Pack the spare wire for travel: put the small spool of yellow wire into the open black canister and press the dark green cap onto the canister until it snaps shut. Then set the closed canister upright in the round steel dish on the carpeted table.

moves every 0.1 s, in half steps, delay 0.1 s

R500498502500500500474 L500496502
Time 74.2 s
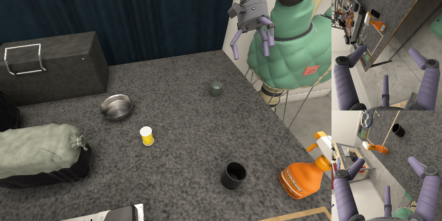C548 R564565361505565424409534523102e604456439 L696546320429568484517539591102e742467409

R492502502500502500500
R482508500500504500500
R456522495500508500500 L500498502
R431536490500514498500
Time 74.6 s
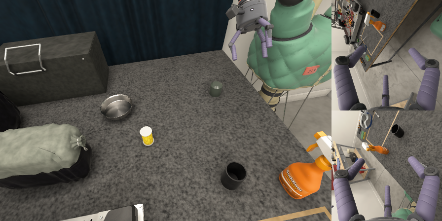C548 R562566361504565424409534524101e603456439 L696546320429568484517539591102e742467409

R403550483500518498500
R388560482500522498500
R380564481500522500500
R378564480500524500500
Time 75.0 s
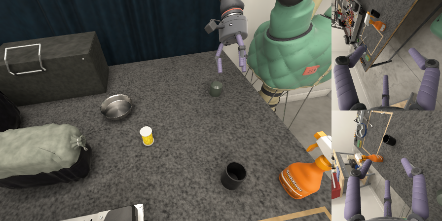C548 R546575358497565424413535533076e590461432 L695546320429568484517539591102e742467409

R378564480502524500500
R378564480500526498500
R378564480500526498500
R378564482500526500500
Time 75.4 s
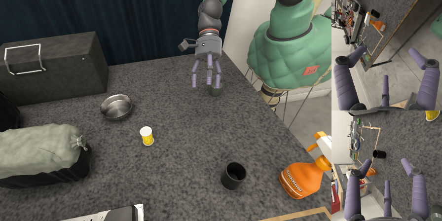C548 R525587354488566426418536545076e574471424 L695546320429568484517539591102e742467409

R376564480500524500500
R378564480502524500500
R378562480500524500500
R378562480500524500500
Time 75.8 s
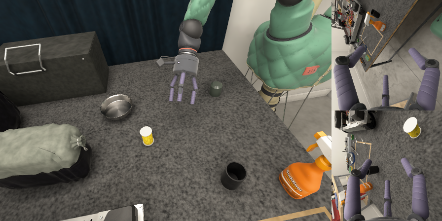C548 R503599351479566428426537556076e560484418 L695546320429568484517539591102e742467409

R382560481500524500500
R388556482500524500500
R409546486500520500500
R435530491500514500500
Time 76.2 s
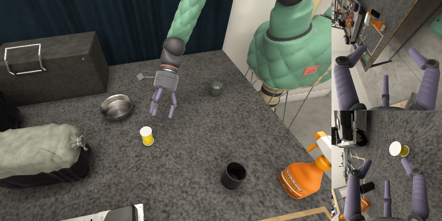C548 R483610347470567432434537565076e549497413 L695546320429568484517539591102e742467409

R462514495500508500500
R482502500
R492498502
R496496501500502502500
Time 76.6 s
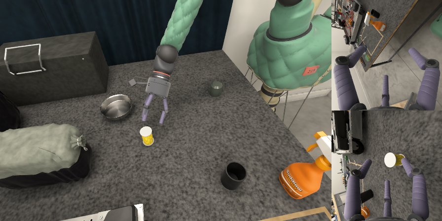C548 R476614346467567433437538568076e545504411 L695546320429568484517539591102e743467409

hold
hold
hold
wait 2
R503492504
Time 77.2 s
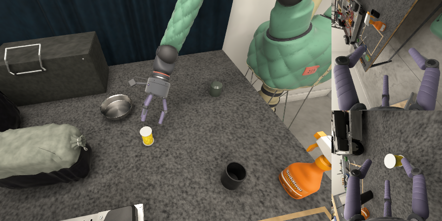C548 R476614346466567434438537569076e545504411 L695546320429568484517539591102e743467409

R503490504
hold
R503494504
hold
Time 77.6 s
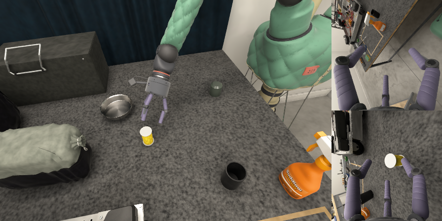C548 R476613346466567434438537569076e545504411 L695546320429568484517539591102e743467409

hold
R494494491
R485498478
R479516466498500500500
R480536461
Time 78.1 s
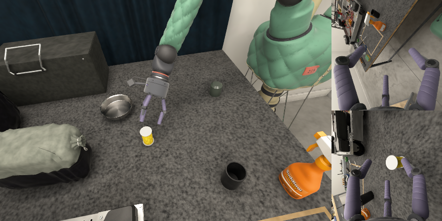C548 R474613344466567434438537569076e545504410 L695546320429568484517539591102e743467409

R483540465
R489528474
R493512487
hold
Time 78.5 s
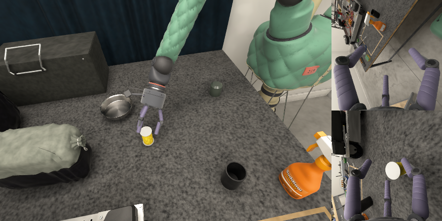C548 R471620338467567433438538569076e542512407 L695546320429568484517539591102e742467409

hold
R502496502500500500464
hold
hold
hold
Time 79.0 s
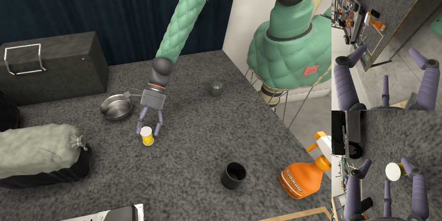C548 R471620338467567433438537569076e542513406 L695546320429568484517539591102e743467409

hold
hold
hold
hold
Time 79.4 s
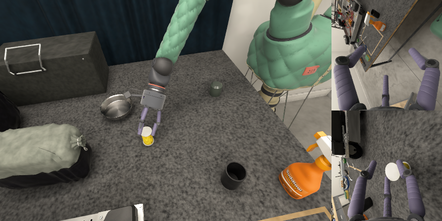C548 R471620338467567433438537569053e542513406 L695546320429568484517539591102e743467409

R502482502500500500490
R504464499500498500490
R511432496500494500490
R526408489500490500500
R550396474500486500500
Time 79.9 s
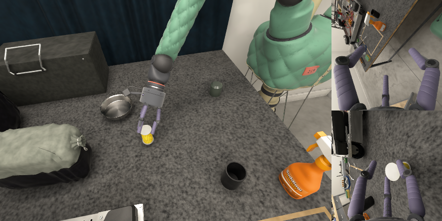C548 R472616337467567433437537568053e542509406 L695546320429568484517539591102e743467409

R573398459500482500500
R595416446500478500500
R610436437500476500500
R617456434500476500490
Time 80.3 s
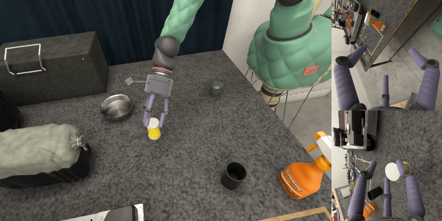C548 R482600331474567431431537562051e549495407 L695546320429568484517539591102e743467409

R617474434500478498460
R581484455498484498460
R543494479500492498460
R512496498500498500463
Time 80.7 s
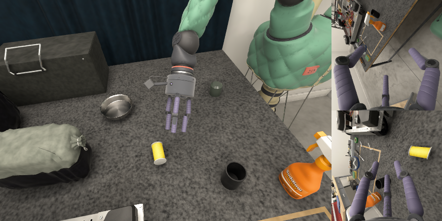C548 R501594319483567428424537553037e555489404 L695546320429568484517539591102e742467409

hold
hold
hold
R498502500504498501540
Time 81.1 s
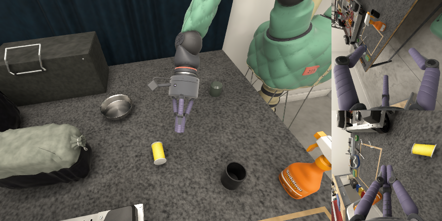C548 R502594319483567428423537552002e556489404 L695546320429568484517539591102e742467409

R494510499513494502540
R487524495523490503540
R480534492529486504540
R476538493534484507540
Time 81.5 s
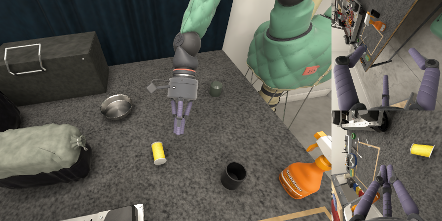C548 R501596318485571432421533552011e554490402 L695546320429568484517539591102e742467409

R476536493534484507540
R476536493534484507527
R476538493534484507500
R473542495538482507500
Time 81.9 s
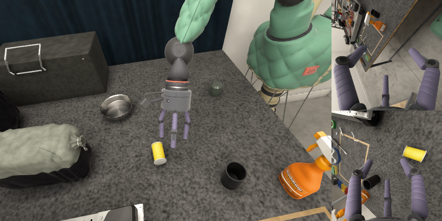C548 R497603316489583446415521549074e550494396 L695546320429568484517539591102e742467409

R470544494540482508500
R468544494543480510500
R468546494543482510500
R470542494541482510500
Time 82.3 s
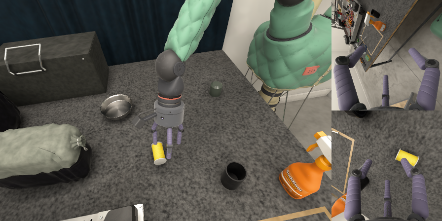C548 R492611314490593465410507543074e548504388 L695546320429568484517539591102e743467409

R476532495532486508500
R485520497524490505500
R492508500513494504500
hold
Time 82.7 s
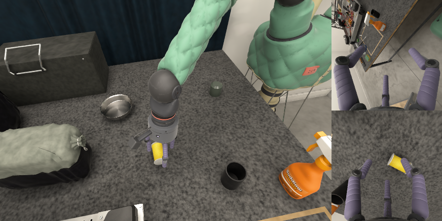C548 R487618313489598484406495534074e548518380 L695546320429568484517539591102e743467409

hold
hold
hold
R500508502
R500522502
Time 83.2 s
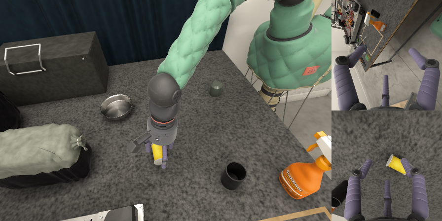C548 R486619313488598487406493533074e548520379 L695546320429568484517539591102e743467409

R498544500
R496558499
R493562497
R495556497500500500500
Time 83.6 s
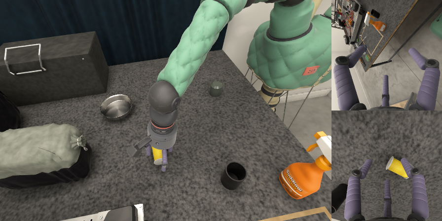C548 R486625313488598487406493533074e547526378 L695546320429568484517539591102e743467409

R497540496
R500526498
R500510500500500502500
hold
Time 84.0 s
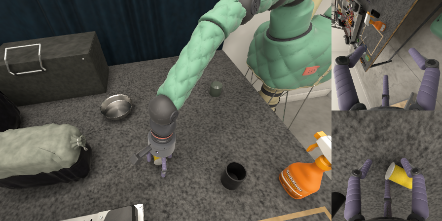C548 R485634312489599487406493533074e547535376 L695546320429568484517539591102e743467409

hold
R502496502500500500460
R503496504500500500460
R503496504500500500460
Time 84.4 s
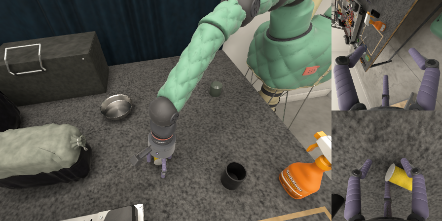C548 R485635312488599488406493533074e547536376 L695546320429568484517539591102e743467409

hold
hold
hold
hold
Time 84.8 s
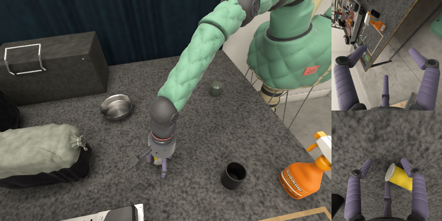C548 R485635312488599488406493533074e547536376 L695546320429568484517539591102e743467409

hold
R502496502500500500467
hold
hold
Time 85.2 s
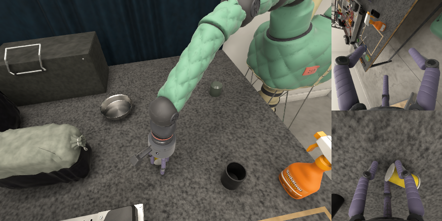C548 R485635312488599488406493533046e547536376 L695546320429568484517539591102e743467409

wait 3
R502486502498500500500
R502472502496500501500
R510448500487500498500
R520428498476500495500
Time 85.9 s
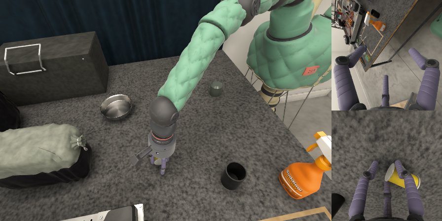C548 R485634312488598487406493533046e547535376 L695546320429568484517539591102e743467409

R530420498466500493500
R536420495459500490500
R540424494455500491500
R542428494453500489500
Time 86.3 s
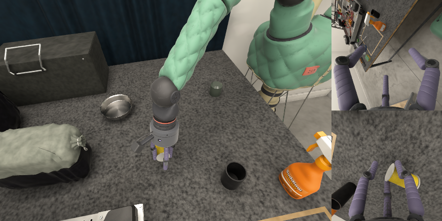C548 R489622311491595470406502533046e546517382 L695546320429568484517539591102e743467409

R544434493453500489500
R545440493453500491500
R551446490453498491500
R557450489453498491500
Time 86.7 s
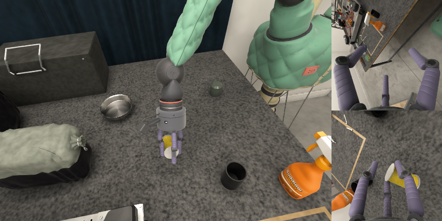C548 R496612309497584445406516531046e547505390 L695546320429568484517539591102e743467409

R561454488453500489500e513490526
R562458485451500489500
R566462485451500491500
R568464484451500491500
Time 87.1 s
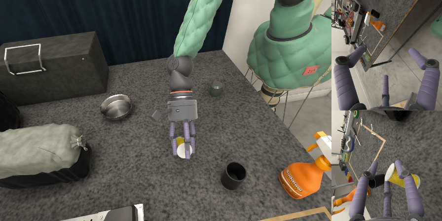C548 R506604306501566425407529524046e549501395 L695546320429568484517539591102e743466409

R570468484451500491500
R572470483451500491500
R573474485451500491500
R575478485451500489500
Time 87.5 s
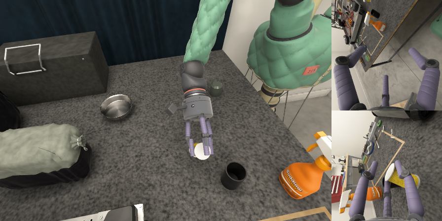C548 R518599303504541409409539514046e551503397 L695546320429568484517539591102e743466409

R575484485451500489500
R576490485453500489500
R575496485455500491500
R571502486458500492500
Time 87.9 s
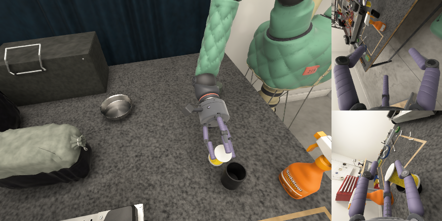C548 R531597300505514401412547502046e552511394 L695546320429568484517539591102e742466409

R555504491466500495500
R540504494477500497500
R520500498487500498500
R513498502
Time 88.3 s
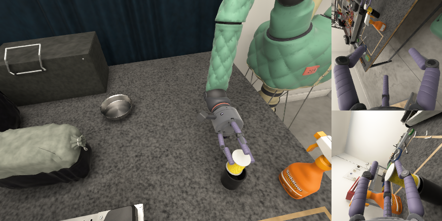C548 R541598297505493400413549492046e553522389 L695546320429568484517539591102e742466409

hold
R504496501498500500500
hold
hold
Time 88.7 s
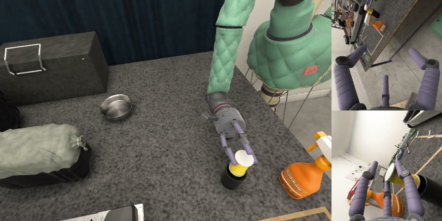C548 R542598297505490401414549491046e554523388 L695546320429568484517539591102e742466409

hold
R500500502
R500508502
R500524502
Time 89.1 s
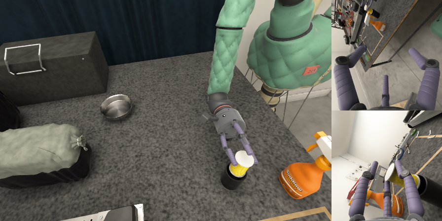C548 R542599297505490401414549491046e554524388 L695546320429568484517539591102e742466409

R502540502
R502556502
R502560502
R500552502
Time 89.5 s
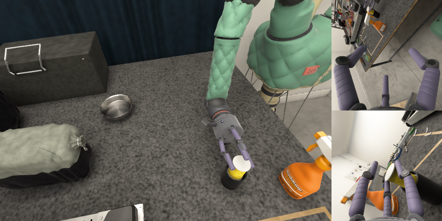C548 R542607297505490401414549490046e553530387 L695546320429568484517539591102e742466409

R503538504
R500520502
R502506502
hold
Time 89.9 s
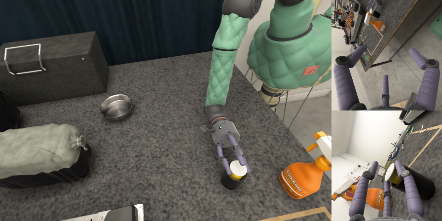C548 R542614297505490401413549490046e552538386 L695546320429568484517539591102e742466409

hold
R503496504500500500522
hold
hold
R500494502
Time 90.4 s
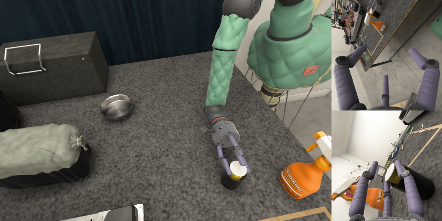C548 R542614297505490401414549491050e552538386 L695546320429568484517539591102e742466409

hold
hold
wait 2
R502480508
R502466518502500500520
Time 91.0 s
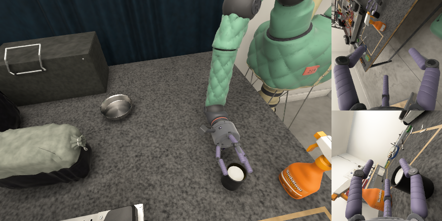C548 R542614297505490401414549491068e552538386 L695546320429568484517539591102e742466409

R506454548507506496500
R508458582515510495500
R515474613523516493500
R516492631527520493500
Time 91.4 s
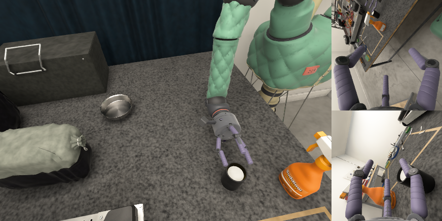C548 R543608303502494400414551495070e552528390 L695546320429568484517539591102e742466409

R518508639531522492500
R518512641531522492500
R518512641531522492500
R518514641531522492500
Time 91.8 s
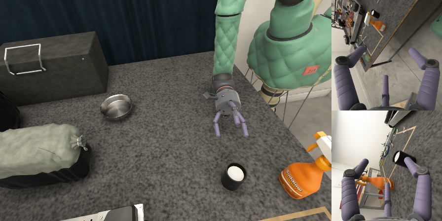C548 R546608326490511401417554515088e553515401 L695546320429568484517539591102e742466409

R519514643531522492500
R519514643531522492500
R519512643531522492500
R519512643533522491500
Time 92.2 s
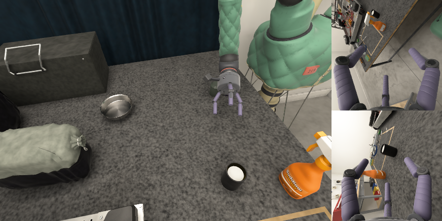C548 R549611350478530407423554535088e554506412 L695546320429568484517539591102e742467409

R519514643533522491500
R519514643533522491500
R517514644531522492500
R517512644531522492500
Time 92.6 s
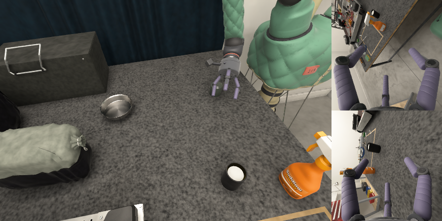C548 R552613374469548418432549555088e556498424 L695546320429568484517539591102e742467409

R518512641531522492500
R517512635531522492500
R513510607525518493500
R509506576517512494500
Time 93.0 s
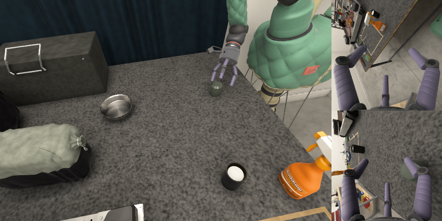C548 R556616398462563432442541571088e559492435 L695546320429568484517539591102e742467409

R504504542509506496500
R500502522
R500500510502502500500
hold
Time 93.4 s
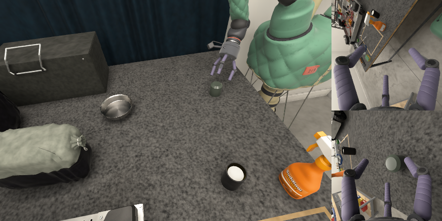C548 R557617408460569440447537577088e561490439 L695546320429568484517539591102e742467409

hold
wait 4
R498498502
hold
hold
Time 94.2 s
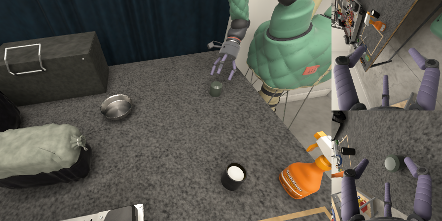C548 R557617408460569440448536577088e561490439 L695546320429568484517539591102e742467409

hold
R500506498
R496514493
R488532482
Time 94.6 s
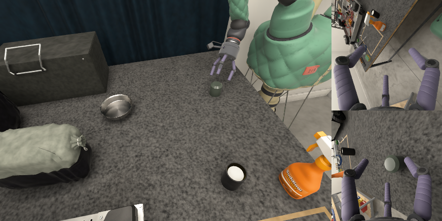C548 R556618408460569440448536577088e561491439 L695546320429568484517539591102e742467409

R482544473502500500500
R480548469
R482540471
R485528478
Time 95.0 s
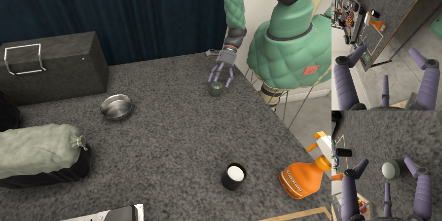C548 R553625403460570441448536577088e557498436 L695546320429568484517539591102e742467409

R491516485
hold
R498500498
hold
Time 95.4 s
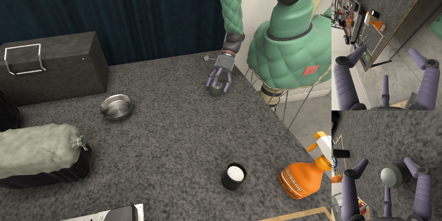C548 R552629401460570441448536578088e555502433 L695546320429568484517539591102e742467409

R500498502500500502463
hold
hold
hold
hold
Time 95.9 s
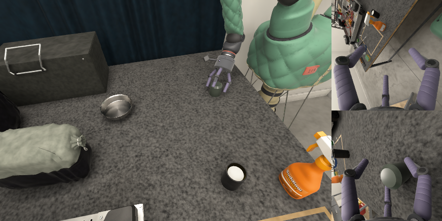C548 R551629401459570441448535578088e555502433 L695546320429568484517539591102e742467409

hold
hold
hold
hold
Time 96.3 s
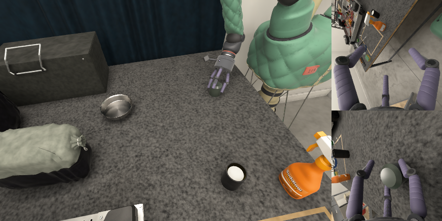C548 R551629401459570441448535578063e555502433 L695546320429568484517539591102e742467409

hold
R502482502
R502464498498496500500
R499432486498492500500
R500408467498486498500
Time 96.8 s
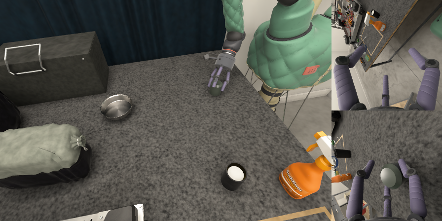C548 R551626400460570440447536577063e556500433 L695546320429568484517539591102e742467409

R498400437500478500500
R496406411500474500500
R494426387500470500500
R491442375498470498500
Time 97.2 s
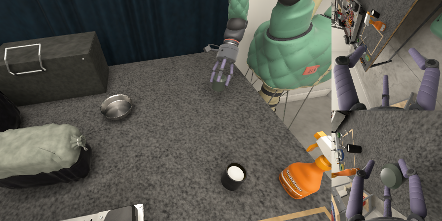C548 R551610389468570436438535570063e565482429 L696546320429568484517539591102e742467409

R490458367498470498500
R489468365498470500500
R491480363498470500500
R493486363498472500500
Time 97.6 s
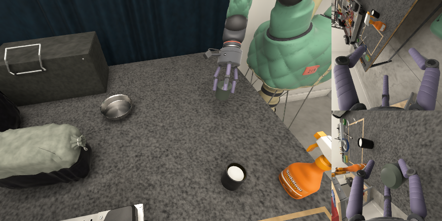C548 R549603366480570431427536558063e570475422 L695546320429568484517539591102e742467409

R492492361498472500500
R490494361498472500500
R490496361498472500500
R490498361500472500500
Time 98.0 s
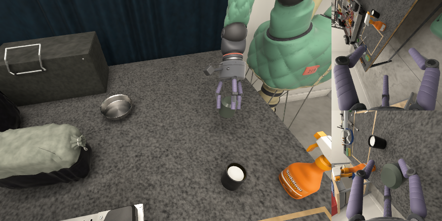C548 R547602342492569429418536545063e567477413 L695546320429568484517539591102e742467409

R490498361500472500500
R491498363498472500500
R491498363498472500500
R492498367498474500500
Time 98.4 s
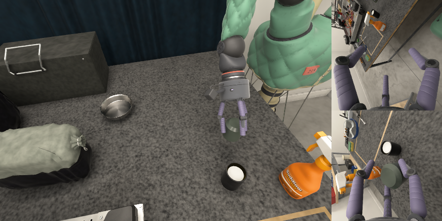C548 R545602317504569428412536530063e563482401 L695546320429568484517539591102e742466409

R492502377498476500500
R493506393498478500500
R495510424500484500500
R497510456
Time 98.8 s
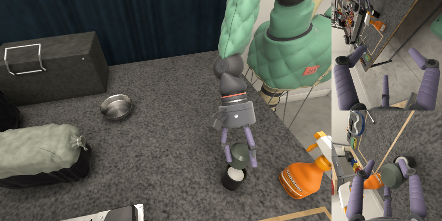C548 R543603296514569429408536517063e559490389 L695546320429568484517539591102e742466409

R498508482
R501504496498498500500
hold
hold
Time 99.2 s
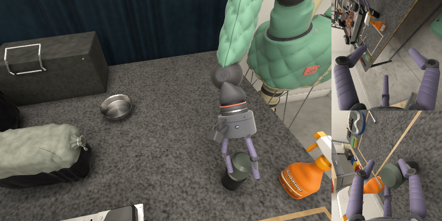C548 R543604292516569430408536514063e558494385 L695546320429568484517539591102e742466409

hold
hold
R503500504
R503504504
R503512504
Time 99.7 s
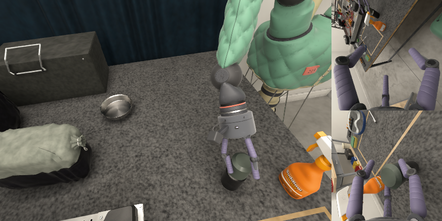C548 R543605292516569429408536514063e558495385 L695546320429568484517539591102e742466409

R503518504
R503522505
R503520504
R501520504
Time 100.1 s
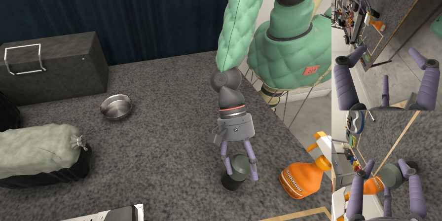C548 R543608292516569430408536514063e557497384 L695546320429568484517539591102e742466409

R501526504
R501530504
R503530504
hold
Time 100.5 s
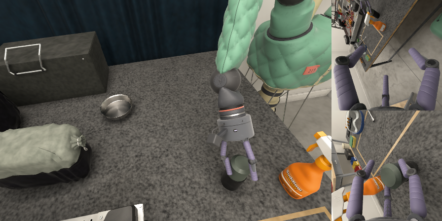C548 R543608292516568429408536514063e557498384 L696546320428568484517539591102e742466409

hold
R503526504
R503520504
R501506504
R501492504
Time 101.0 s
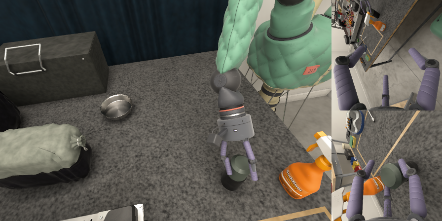C548 R543608292516568429408536514063e557498384 L696546320428568484517539591102e742467408

R501476504
R503462504
R502456502
R503466504
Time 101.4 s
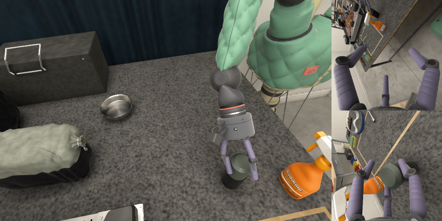C548 R543605292516569429408536514063e558496385 L695546320429568484517539591102e742467409

R503482504
L500498502
R500492502
hold
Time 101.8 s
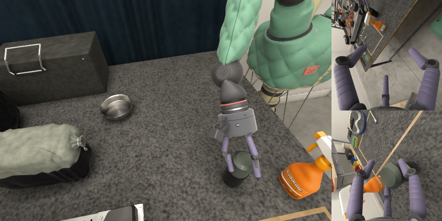C548 R543603292516569430408536514063e558493386 L695546320429568484517539591102e742466409

hold
hold
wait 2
R499482504500502500500
R490470510500506500500
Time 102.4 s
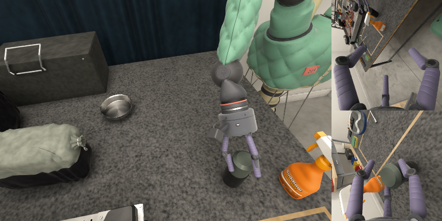C548 R543603292516569429408536514063e558493386 L695546320429568484517539591102e742466409

R467456527500512500500
R440452549500518500500
R416456570500524500500
R400464581500528500500
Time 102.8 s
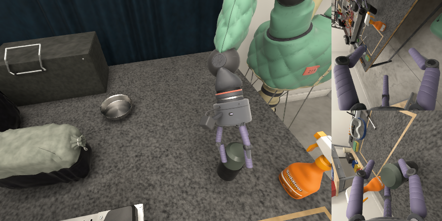C548 R536596297511569428409536521063e559489390 L695546320429568484517539591102e742466409

R393476587500530500500
R389482588500530500500
R389488588500528500500
R390490590500528500500
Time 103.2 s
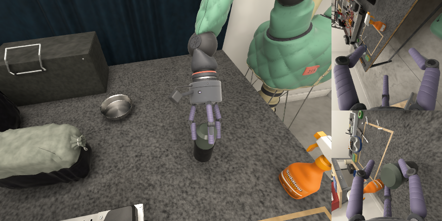C548 R518593312499569428414537536063e556485399 L695546320429568484517539591102e742466409

R390492590500528502500
R390494590502528502500
R387494588502528502500
R387496588500528500500
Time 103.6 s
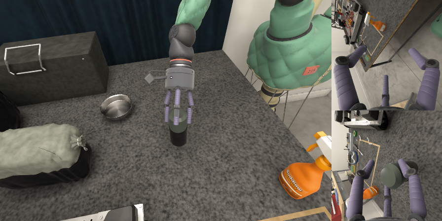C548 R498592327487569429421536550063e553484406 L695546320429568484517539591102e742466409

R390496590500528500500
R390496592500528500500
R390492590500528500500
R390494590500530500500
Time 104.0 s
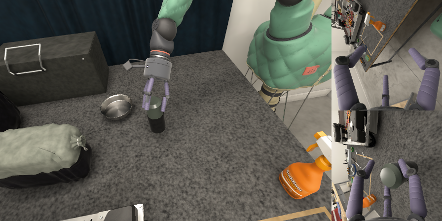C548 R479592342475569432431537562063e549486411 L695546320429568484517539591102e742466409

R390496590500530502500
R388494590500530502500
R390494592500528502500
R390494592500528500500
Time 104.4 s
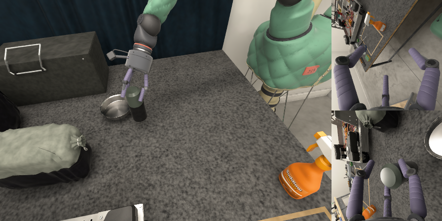C548 R459592358464569438443536573063e544491416 L695546320429568484517539591102e742467409

R390494592500528500500
R393496587500528500500
R404500579500524502500
R418502568500522502500
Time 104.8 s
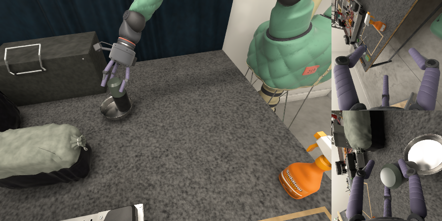C548 R440592373455570444455537582063e538497421 L695546320429568484517539591102e743467409

R445506550500516502500
R467506529
R489504515
R497500507500502500500
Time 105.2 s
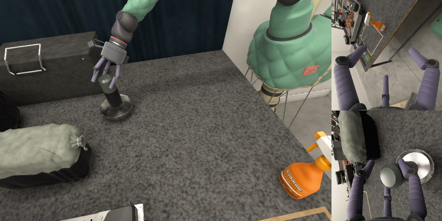C548 R431594381450569448462536585063e534504423 L695546320429568484517539591102e743467409

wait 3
R502496502
hold
R504496501
hold
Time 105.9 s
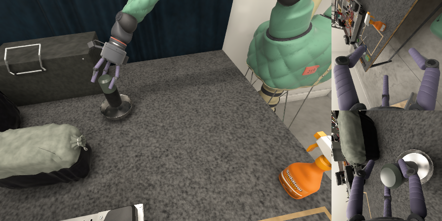C548 R430595381450570449463536586063e534505423 L695546320429568484517539591102e743467409

hold
R503494504
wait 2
R503500504
R502510502500500502500
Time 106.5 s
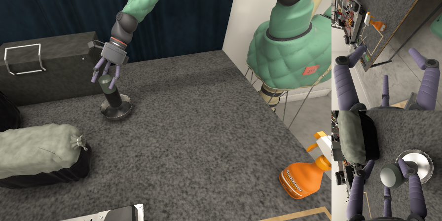C548 R431595381450570449463536585063e534504423 L695546320429568484517539591102e743467409

R502528502
R502540502501500504500
R504542501
R504534501498500502500
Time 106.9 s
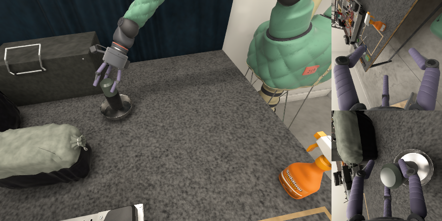C548 R431601381449569449462535586063e533507423 L695546320429568484517539591102e743467409

R502518502
R503510504
hold
hold
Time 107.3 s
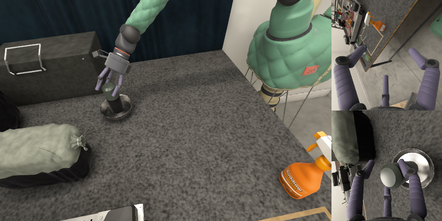C548 R431605381448568449462536585063e532511423 L695546320429568484517539591102e743467409

hold
R502496502500500500525
hold
hold
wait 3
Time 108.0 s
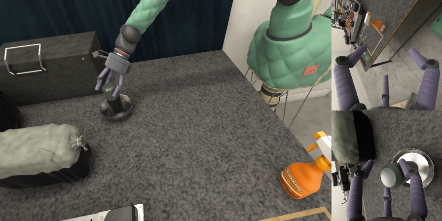C548 R431605381448569449462536585073e532511423 L695546320429568484517539591102e743467409

hold
hold
R503496504
R508488511
R518476517
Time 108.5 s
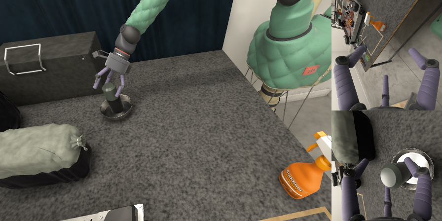C548 R431605381448569449462536585088e532511423 L695546320429568484517539591102e743467409

R531452531
R541430541
R546408548
R546396546
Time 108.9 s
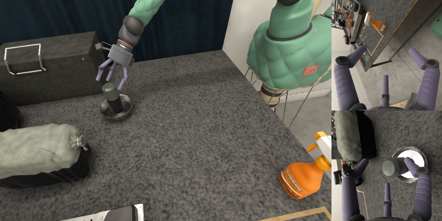C548 R436597386448568449462536585088e535503425 L695546320429568484517539591102e743467409

R536408538
R527430525
R515462513
R506480507
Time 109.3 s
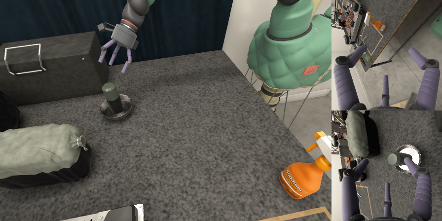C548 R442583391448568449462535585088e542489428 L695546320429568484517539591102e743467409

hold
hold
hold
hold
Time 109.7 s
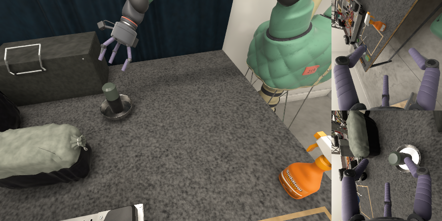C548 R442582392448569449462536585088e543488428 L695546320429568484517539591102e742467409

hold
hold
hold
hold
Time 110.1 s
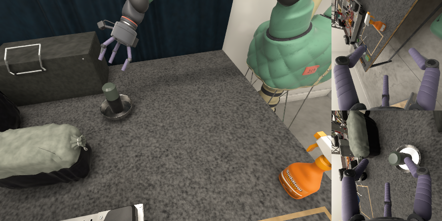C548 R442582392448569449462536585088e543488428 L695546320429568484517539591102e742467409

hold
hold
hold
hold
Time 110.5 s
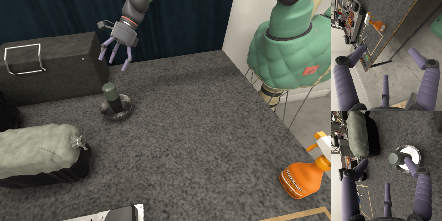C548 R442582392448569449462536585088e543488428 L695546320429568484517539591102e742467409

done
